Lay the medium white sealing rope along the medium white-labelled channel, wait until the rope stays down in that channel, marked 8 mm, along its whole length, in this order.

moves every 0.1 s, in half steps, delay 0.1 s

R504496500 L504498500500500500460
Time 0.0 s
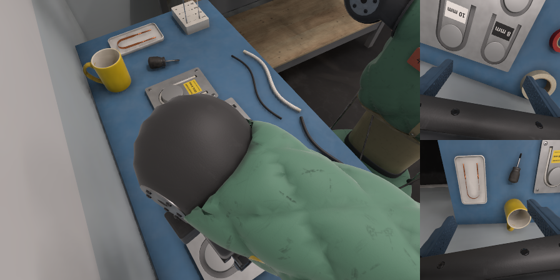C558 R436576418500600500562500421110e521543511 L494596272500600500562500421110e607556216

L501498510500504502460
L500500530498508504460
L496502558496516506460
L495504584495524510460
L491504604493530512460e451496537
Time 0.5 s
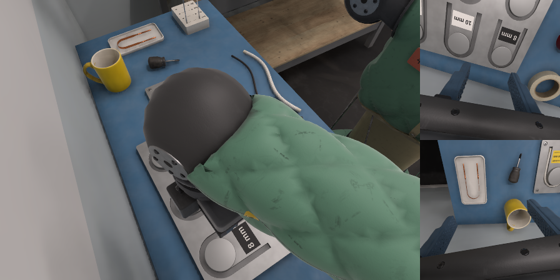C558 R436576418500600500562500421110e521543511 L493597281497600498555500416050e605556218

L493504614491532511500e447490545
L492504618489532511500e440492552
L490508622489534513500e438496556
L490506620489534511500e438496560
L490504618489534511500e438492566
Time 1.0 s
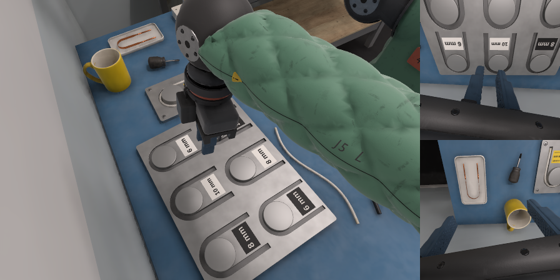C558 R436576419500600500562500421110e521542511 L490599312485598492528496404020e593553229

L490506620487534511500e437490572
L492506622485534511500e437490578
L492506620485532509500e439492582
L490504622485532509500e438490590
L490508618483532509500e442490592
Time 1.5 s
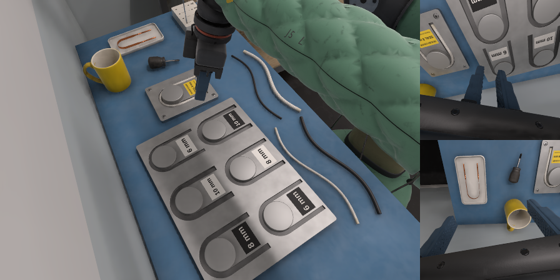C558 R436576419500600500562500421110e521542511 L487601344473595486498485401020e578548248

L492512620483532509500e444494597
L493532604486528507500e448506587
L495556574488520507500
L499566542492514505500
L503556516
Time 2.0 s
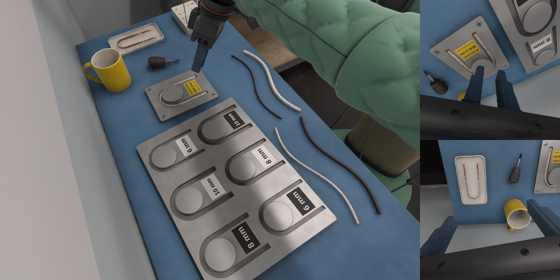C558 R436576419500600500562500421110e521542511 L484611370463591480477470407020e566546269

L504534502
R504496498 L504512500
hold
L504496500
hold
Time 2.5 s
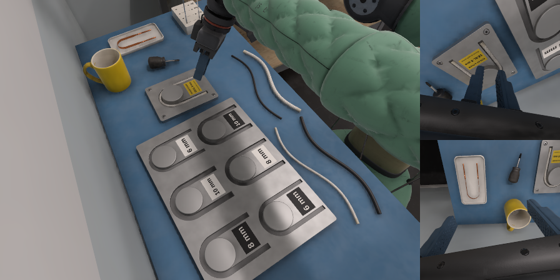C558 R436576418500600500562500421110e521542511 L484618371462590481476470408020e564550270

R504496500
hold
L504494498
hold
L504494498
hold
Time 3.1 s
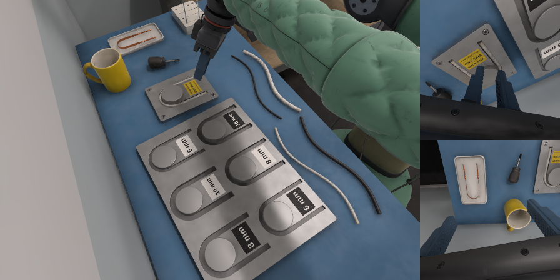C558 R436576419500600500562500421110e521542511 L485617370462591481476470408020e564550270

hold
L504514496
L505534492
L503548488e490528499
R502496498 L503550486
L503538490
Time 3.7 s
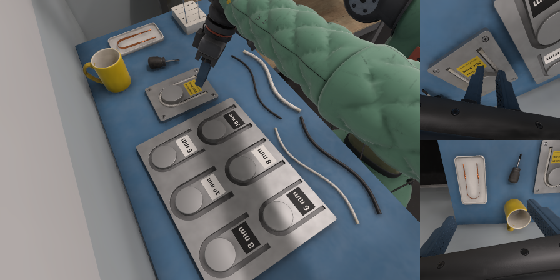C558 R436576419500600500562500421110e521542511 L485624369462591480476470408020e563553269

L502522494
L504514498
L504512500
hold
hold
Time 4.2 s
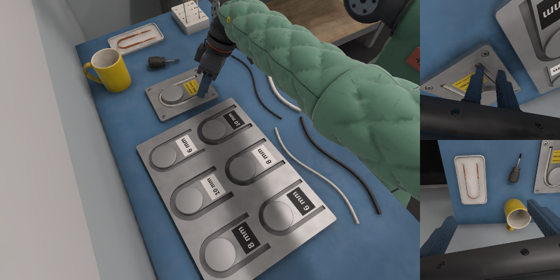C558 R436576418500600500562500421110e521542511 L485631368462590480476470408020e562556268

hold
L496500496
L488500493
L483500491
L481500489
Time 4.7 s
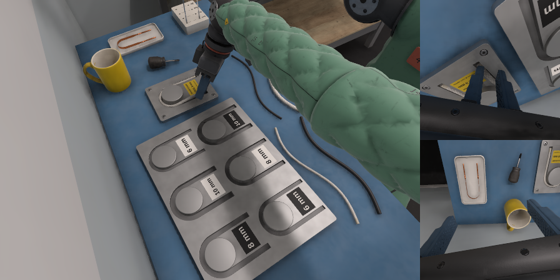C558 R436576418500600500562500421110e521542510 L483631367462591481476470408020e562557268

L483500489
L485498489
R504496500 L489494491
L492486493
L492468497498504496500e497492512
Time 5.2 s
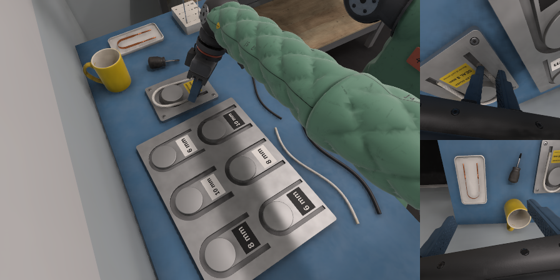C558 R436576418500600500562500421110e521542510 L479631365462591481475470408020e562558267

L484454499499514490500e495494514
L460468499497534478500e485520519
L436492498498554464500e468550534
L420504499501566458500e459566549
L420504501505570460500
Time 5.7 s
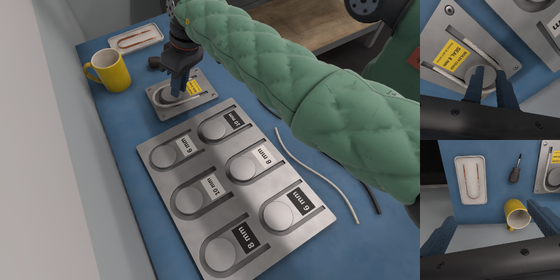C558 R436575419500600500562500421110e521542511 L468625364478597489444478420020e560560270

L432504502506564466500
L444502500508554472500
L466500500507536482500
L486498499504516494500
hold
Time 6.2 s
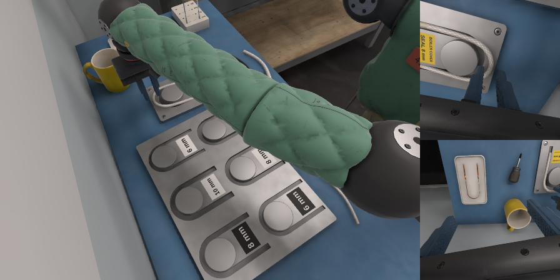C558 R436576419500600500562500421110e521542511 L453627364501600500411501454020e552574284

L504496498
hold
hold
hold
L502496502
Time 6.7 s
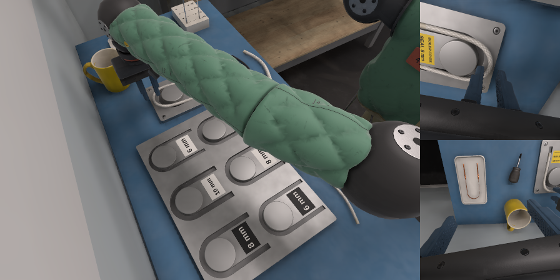C558 R436576419500600500562500421110e521542511 L453627364500600500411500454020e552574284

L502496502
hold
hold
L504512498
L504524498e491522513
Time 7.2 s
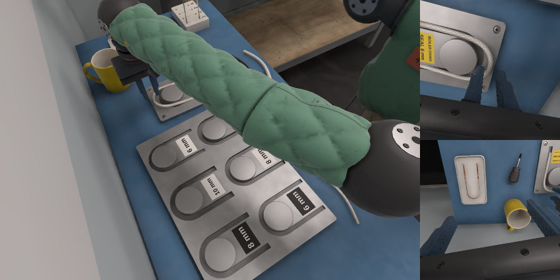C558 R436576418500600500562500421110e521542511 L452627365500600500411500454020e551574284

L502528498e491520515
L502520500
L504512500
hold
hold
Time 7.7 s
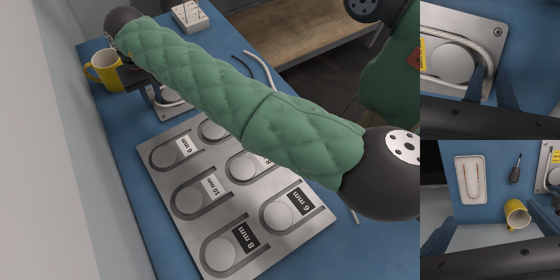C558 R436576418500600500562500421110e521542511 L453633364500600500411500454020e551576283

hold
L502498500500500500487
hold
L504496500
hold
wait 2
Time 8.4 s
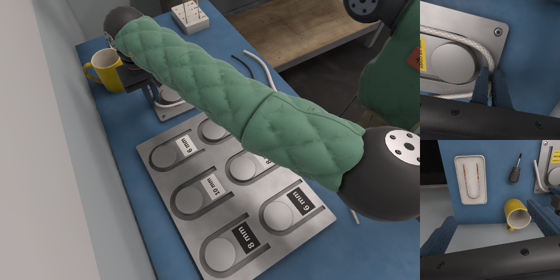C558 R436576418500600500562500421110e521542511 L453633365500600500411500454007e551576283

L504476500
L506450500
L514424505
L523406510e503460516
L539404517e507452512
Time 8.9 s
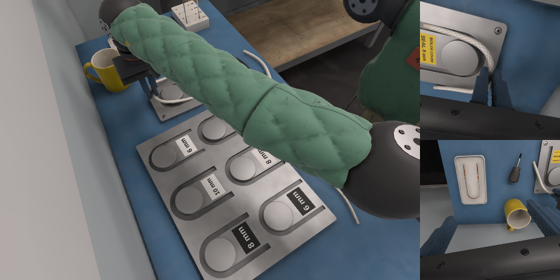C558 R436576418500600500562500421110e521542511 L454624365500600500411500454007e552572283

L553408523e507454509
L566420528e510464499
L578430529e510468493
L589444518e515474479
L600452501e523476461
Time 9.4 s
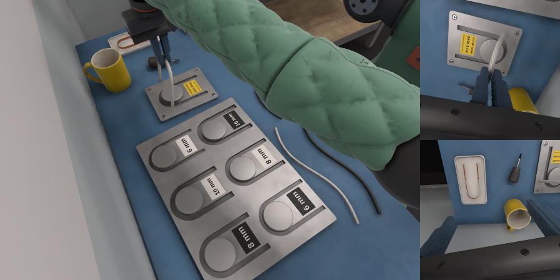C558 R436576419500600500562500421110e521542511 L468603371499600500411499454007e556559280

L601470464500498498500e532488434
L596486436e540498416
L594496418500496498500e546508405
L590500418e548512409
L590502418500498498500e552514411
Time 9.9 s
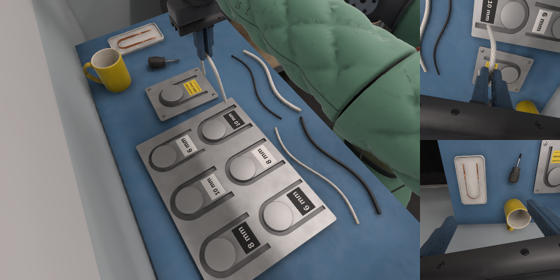C558 R436576418500600500562500421110e521542511 L493596361499600500412499452007e568554259

L592502416500498498500e560512410
L592502416500496498500e564512414
L592500416e568512416
L588500418500498498500e569512422
L581500423500498498500
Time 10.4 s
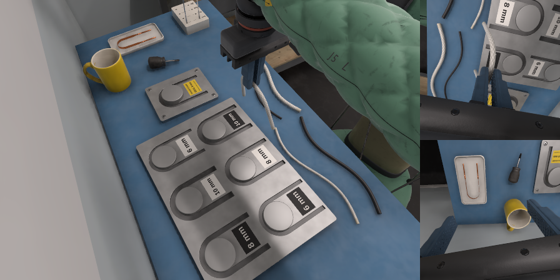C558 R436576418500600500562500421110e521542511 L516597340499600500413499450007e586555235

L566502440500498498500
L549500455
L526500476
L510498493
hold
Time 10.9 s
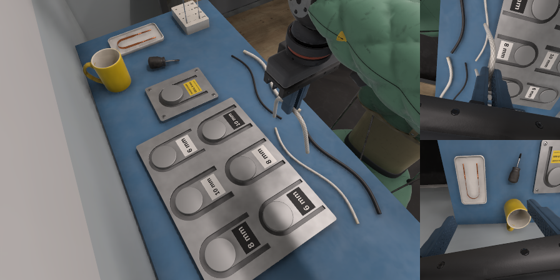C558 R436576418500600500562500421110e521542511 L530597326500600500414500449007e600557221

hold
hold
L504498498
L504498498
L504498498
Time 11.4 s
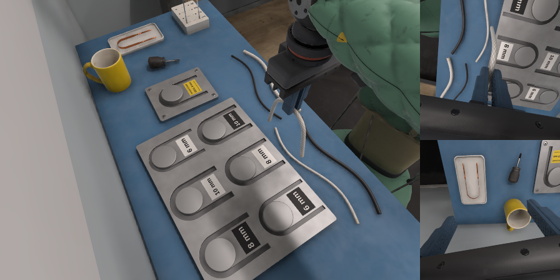C558 R436576418500600500562500421110e521542511 L531597325500600500414500449007e600557221

L504498498
hold
hold
hold
hold
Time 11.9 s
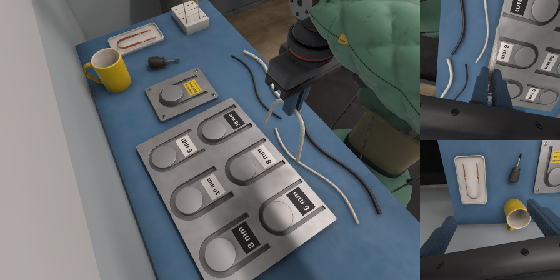C558 R436576419500600500562500421110e521542511 L531598325500600500414500449007e600557221

hold
hold
hold
hold
hold
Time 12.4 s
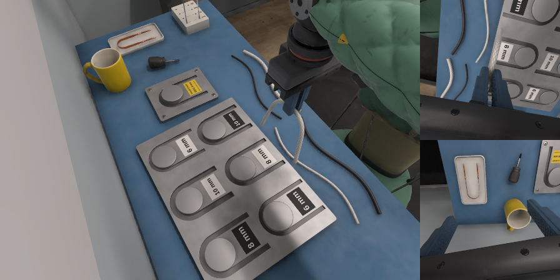C558 R436576419500600500562500421110e521542511 L531598325500600500414500449007e600557221

hold
hold
hold
hold
hold
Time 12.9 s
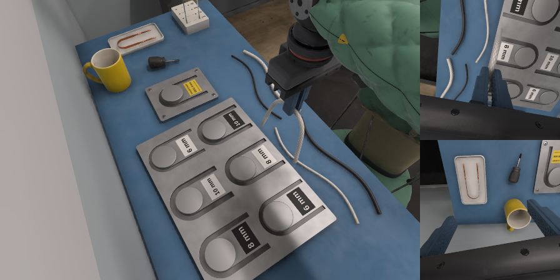C558 R436576419500600500562500421110e521542511 L531598325500600500414500449007e600557221

hold
hold
hold
hold
hold
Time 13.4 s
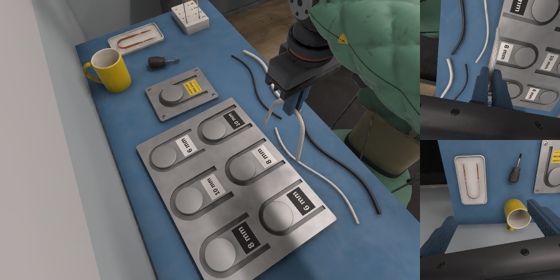C558 R436576419500600500562500421110e521542511 L531598325500600500414500449007e600557221

hold
hold
hold
hold
hold
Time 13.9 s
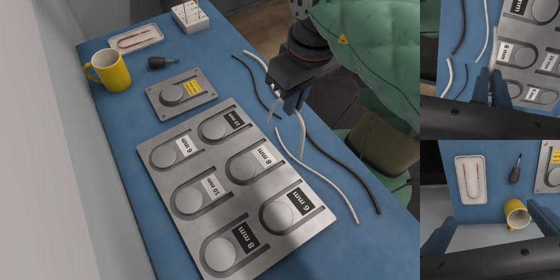C558 R436576419500600500562500421110e521542511 L531598325500600500414500449007e600557221

hold
L489508491
L473518482500498500500
L460528473
L450532469e484526503
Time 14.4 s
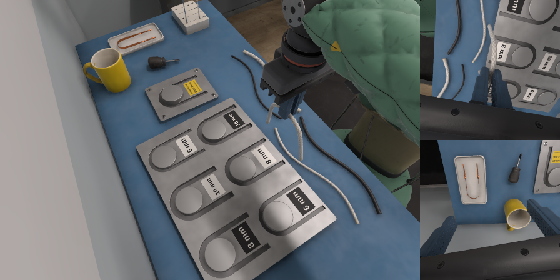C558 R436576419500600500562500421110e521542511 L528599323500600500414500449007e600559221

L442530464
L440524462
L438524462
L442526464
L446538466e479528509
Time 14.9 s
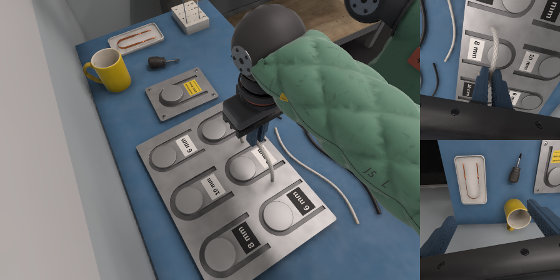C558 R436576418500600500562500421110e521542511 L512608314501600500414501449007e597565221

L454550471
L467560478
L481564487
L492556493
L498542498e492524501
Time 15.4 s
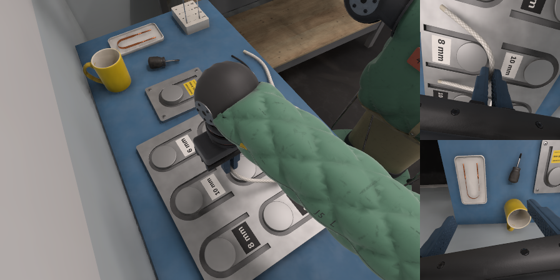C558 R436576418500600500562500421110e521542511 L501622307501600500414501449007e593574221

L502532498
L504526500
L504514500
hold
hold
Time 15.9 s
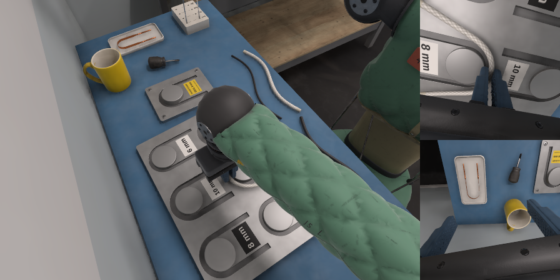C558 R436576418500600500562500421110e521542511 L501631307500600500414500449007e593578221

hold
hold
hold
L500496500
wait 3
L504496500500500502515
hold
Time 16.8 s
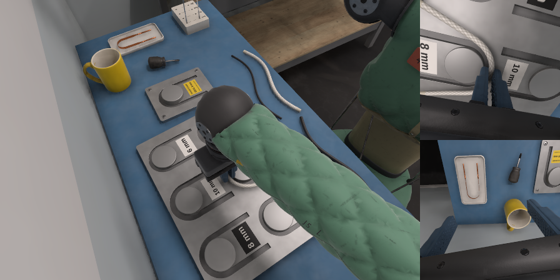C558 R436576418500600500562500421110e521542511 L500631307500600500414500449007e593578221

L502496500500500500500
hold
hold
hold
hold
hold
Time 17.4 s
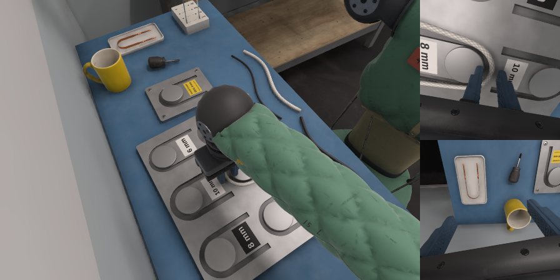C558 R436576418500600500562500421110e521542511 L500631307500600500414500449022e593578221

L506482500500490500540
L508468503500476500540
L514470505500444500540
L517484509500412500540e500482504
L519496509500394500540e500476506
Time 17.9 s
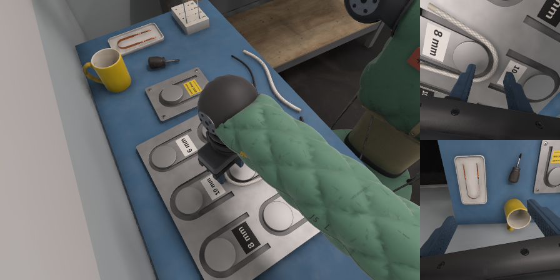C558 R436576418500600500562500421110e521542511 L502626308500600500433500426056e593575221

L519498509500392500540
L519498509500394500526
L519500509500396500500e498486506
L521506511500402502500e500486504
L521514511500416502500e498492504
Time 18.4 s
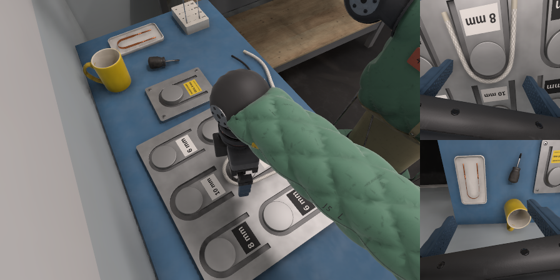C558 R436576418500600500562500421110e521542511 L506627311500600500524500403110e595568221

L521522511500452500500e496504502
L525524514e494512502
L537516520e498512498
L546502525e500506498
L548496527e500502498
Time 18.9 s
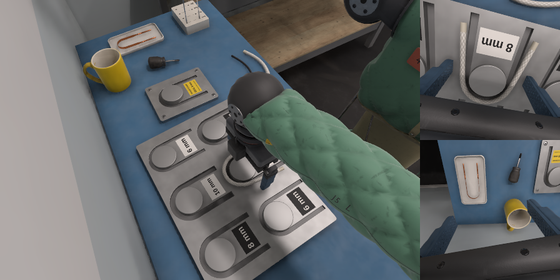C558 R436576418500600500562500421110e521542511 L513632315500600499551500414110e596567221

L542496525502500500500e500504498
L527498514e496504504
hold
hold
L502498500500500500500
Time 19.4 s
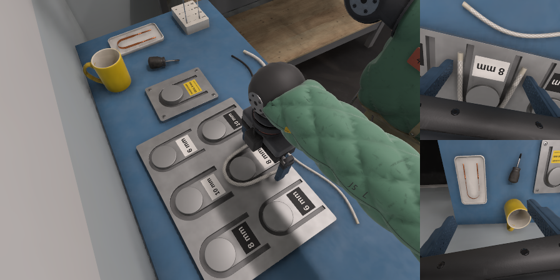C558 R436576418500600500562500421110e521542511 L520632319500600500551500414110e598566220

hold
hold
L504496500500500500467
L506496502
L508496503
L508498503
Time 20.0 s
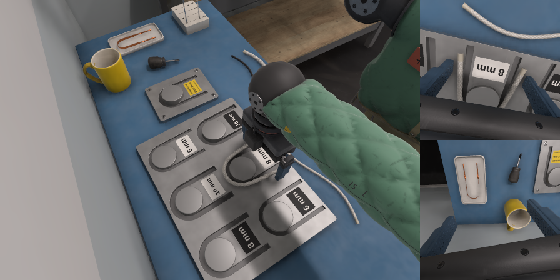C558 R436576418500600500562500421110e521542511 L521632319500600500551500414098e598566220

L508496503
L508494503
L510488505
L510484505
L508486503
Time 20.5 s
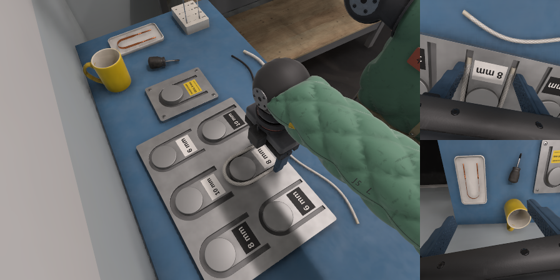C558 R436576418500600500562500421110e521542511 L522631320500600500551500414077e598566220

hold
hold
hold
L502500500500500500483
L500504500
L500506500
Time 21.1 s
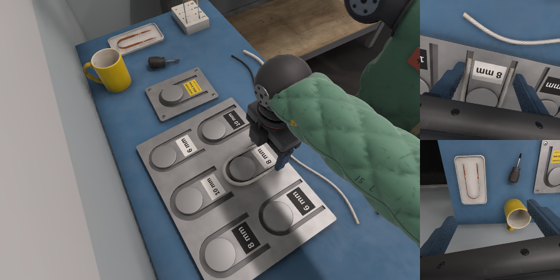C558 R436576418500600500562500421110e521542511 L523630321500600500551500414075e598565220

L502508500
L502508500
L502508500
L506504500
L508502503
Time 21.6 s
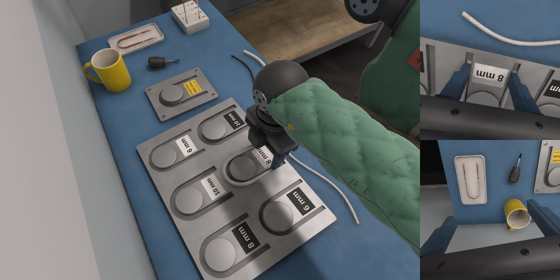C558 R436576418500600500562500421110e521542511 L522633321500600500551500414060e598567220

L510502505
L512502505
L512502505
L510502505
L508502503
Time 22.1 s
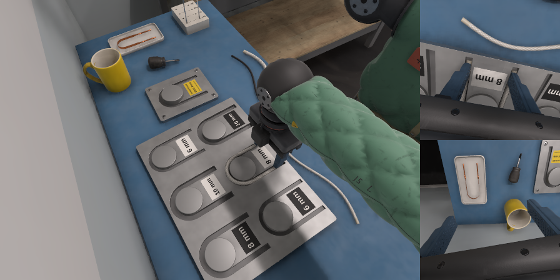C558 R436576418500600500562500421110e521542511 L524633322500600500551500414060e598567220

hold
hold
L506484500
L506464500
L502438500e501470508
L500418500
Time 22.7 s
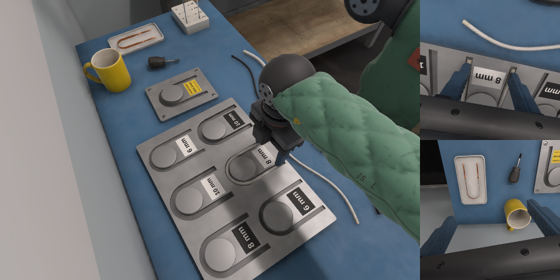C558 R436576418500600500562500421110e521542511 L524630322500600500551500414060e598565220

L496404496
L494398494
L492402493
L494412496e501464514
L496432496e499470514
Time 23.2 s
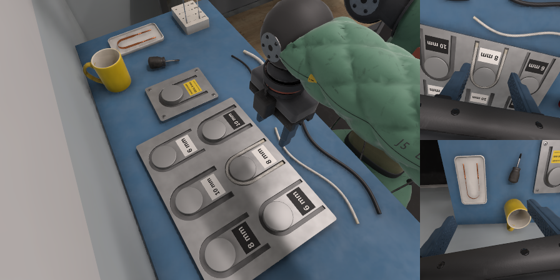C558 R436576418500600500562500421110e521542511 L523606321500600500551500414060e601554222

L498448496e497480512
L500474498
hold
hold
hold
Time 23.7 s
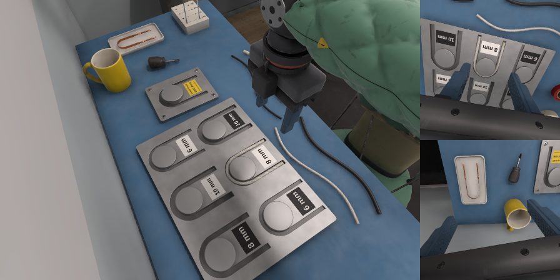C558 R436576418500600500562500421110e521542511 L522595320500600500551500414060e603548223

L504496500
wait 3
L504498500500500500540
L504498500500500500540
L502496500500500500540
L502496500500500502540
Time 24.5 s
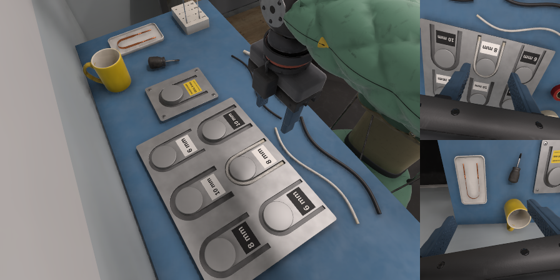C558 R436576418500600500562500421110e521542511 L522595320500600500551500414065e603548223

L504498500500500502523
L504498498
hold
hold
hold
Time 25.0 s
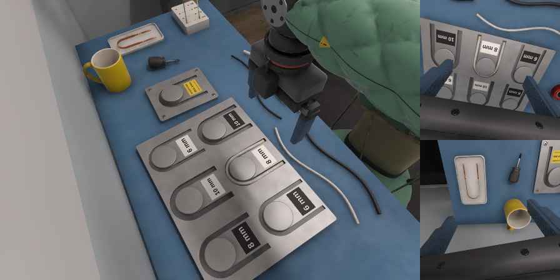C558 R436576418500600500562500421110e521542511 L522595320500600500551500414110e603548223

hold
hold
hold
L502498500
hold
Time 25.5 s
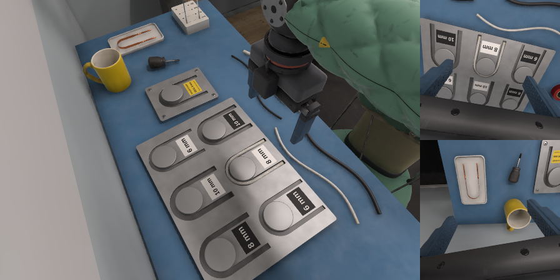C558 R436576418500600500562500421110e521542511 L522595320500600500551500414110e603548223

hold
hold
hold
hold
hold
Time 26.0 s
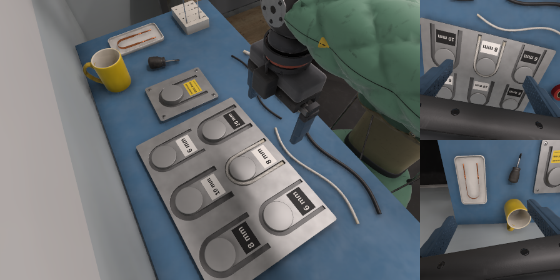C558 R436576418500600500562500421110e521542511 L522595320500600500551500414110e603548223

hold
hold
hold
hold
hold
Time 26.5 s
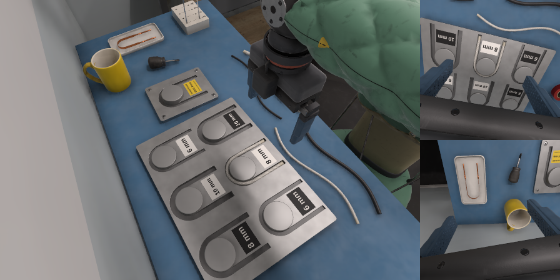C558 R436576418500600500562500421110e521542511 L522595320500600500551500414110e603548223

hold
hold
hold
hold
hold
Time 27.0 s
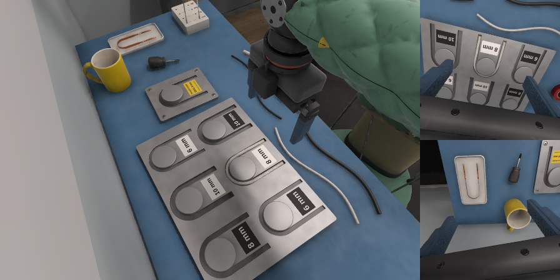C558 R436576418500600500562500421110e521542511 L522595320500600500551500414110e603548223

hold
hold
hold
hold
hold
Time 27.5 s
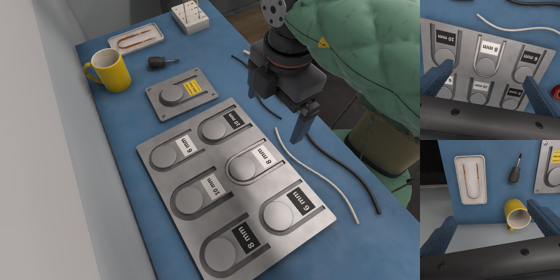C558 R436576418500600500562500421110e521542511 L522595320500600500551500414110e603548223

hold
hold
hold
hold
hold
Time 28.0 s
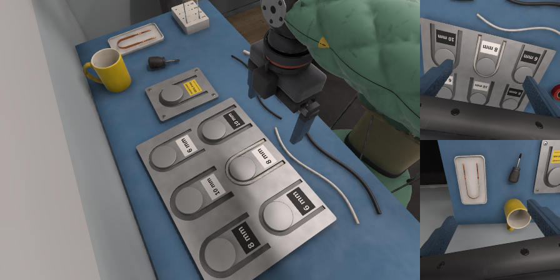C558 R436576418500600500562500421110e521542511 L522595320500600500551500414110e603548223

hold
hold
hold
hold
hold
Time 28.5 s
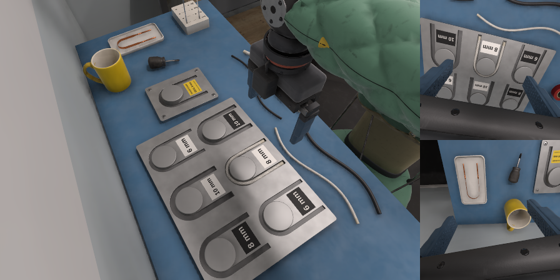C558 R436576418500600500562500421110e521542511 L522595320500600500551500414110e603548223

hold
hold
hold
hold
hold
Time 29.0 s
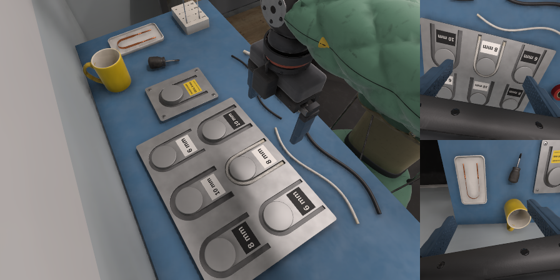C558 R436576418500600500562500421110e521542511 L522595320500600500551500414110e603548223

hold
hold
hold
hold
hold
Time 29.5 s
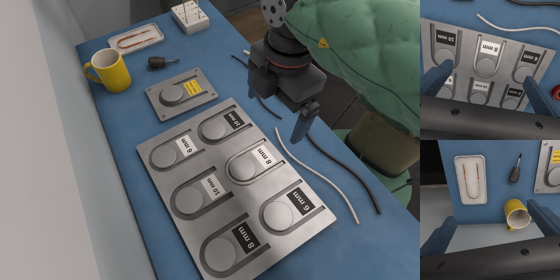C558 R436576418500600500562500421110e521542511 L522595320500600500551500414110e603548223

hold
hold
hold
hold
hold
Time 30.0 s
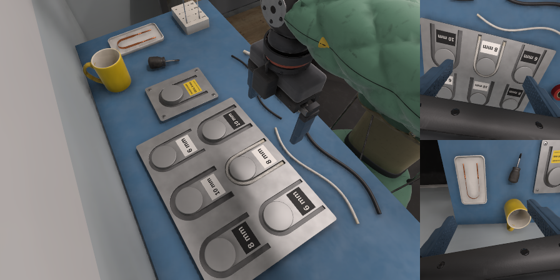C558 R436576418500600500562500421110e521542511 L522595320500600500551500414110e603548223

done
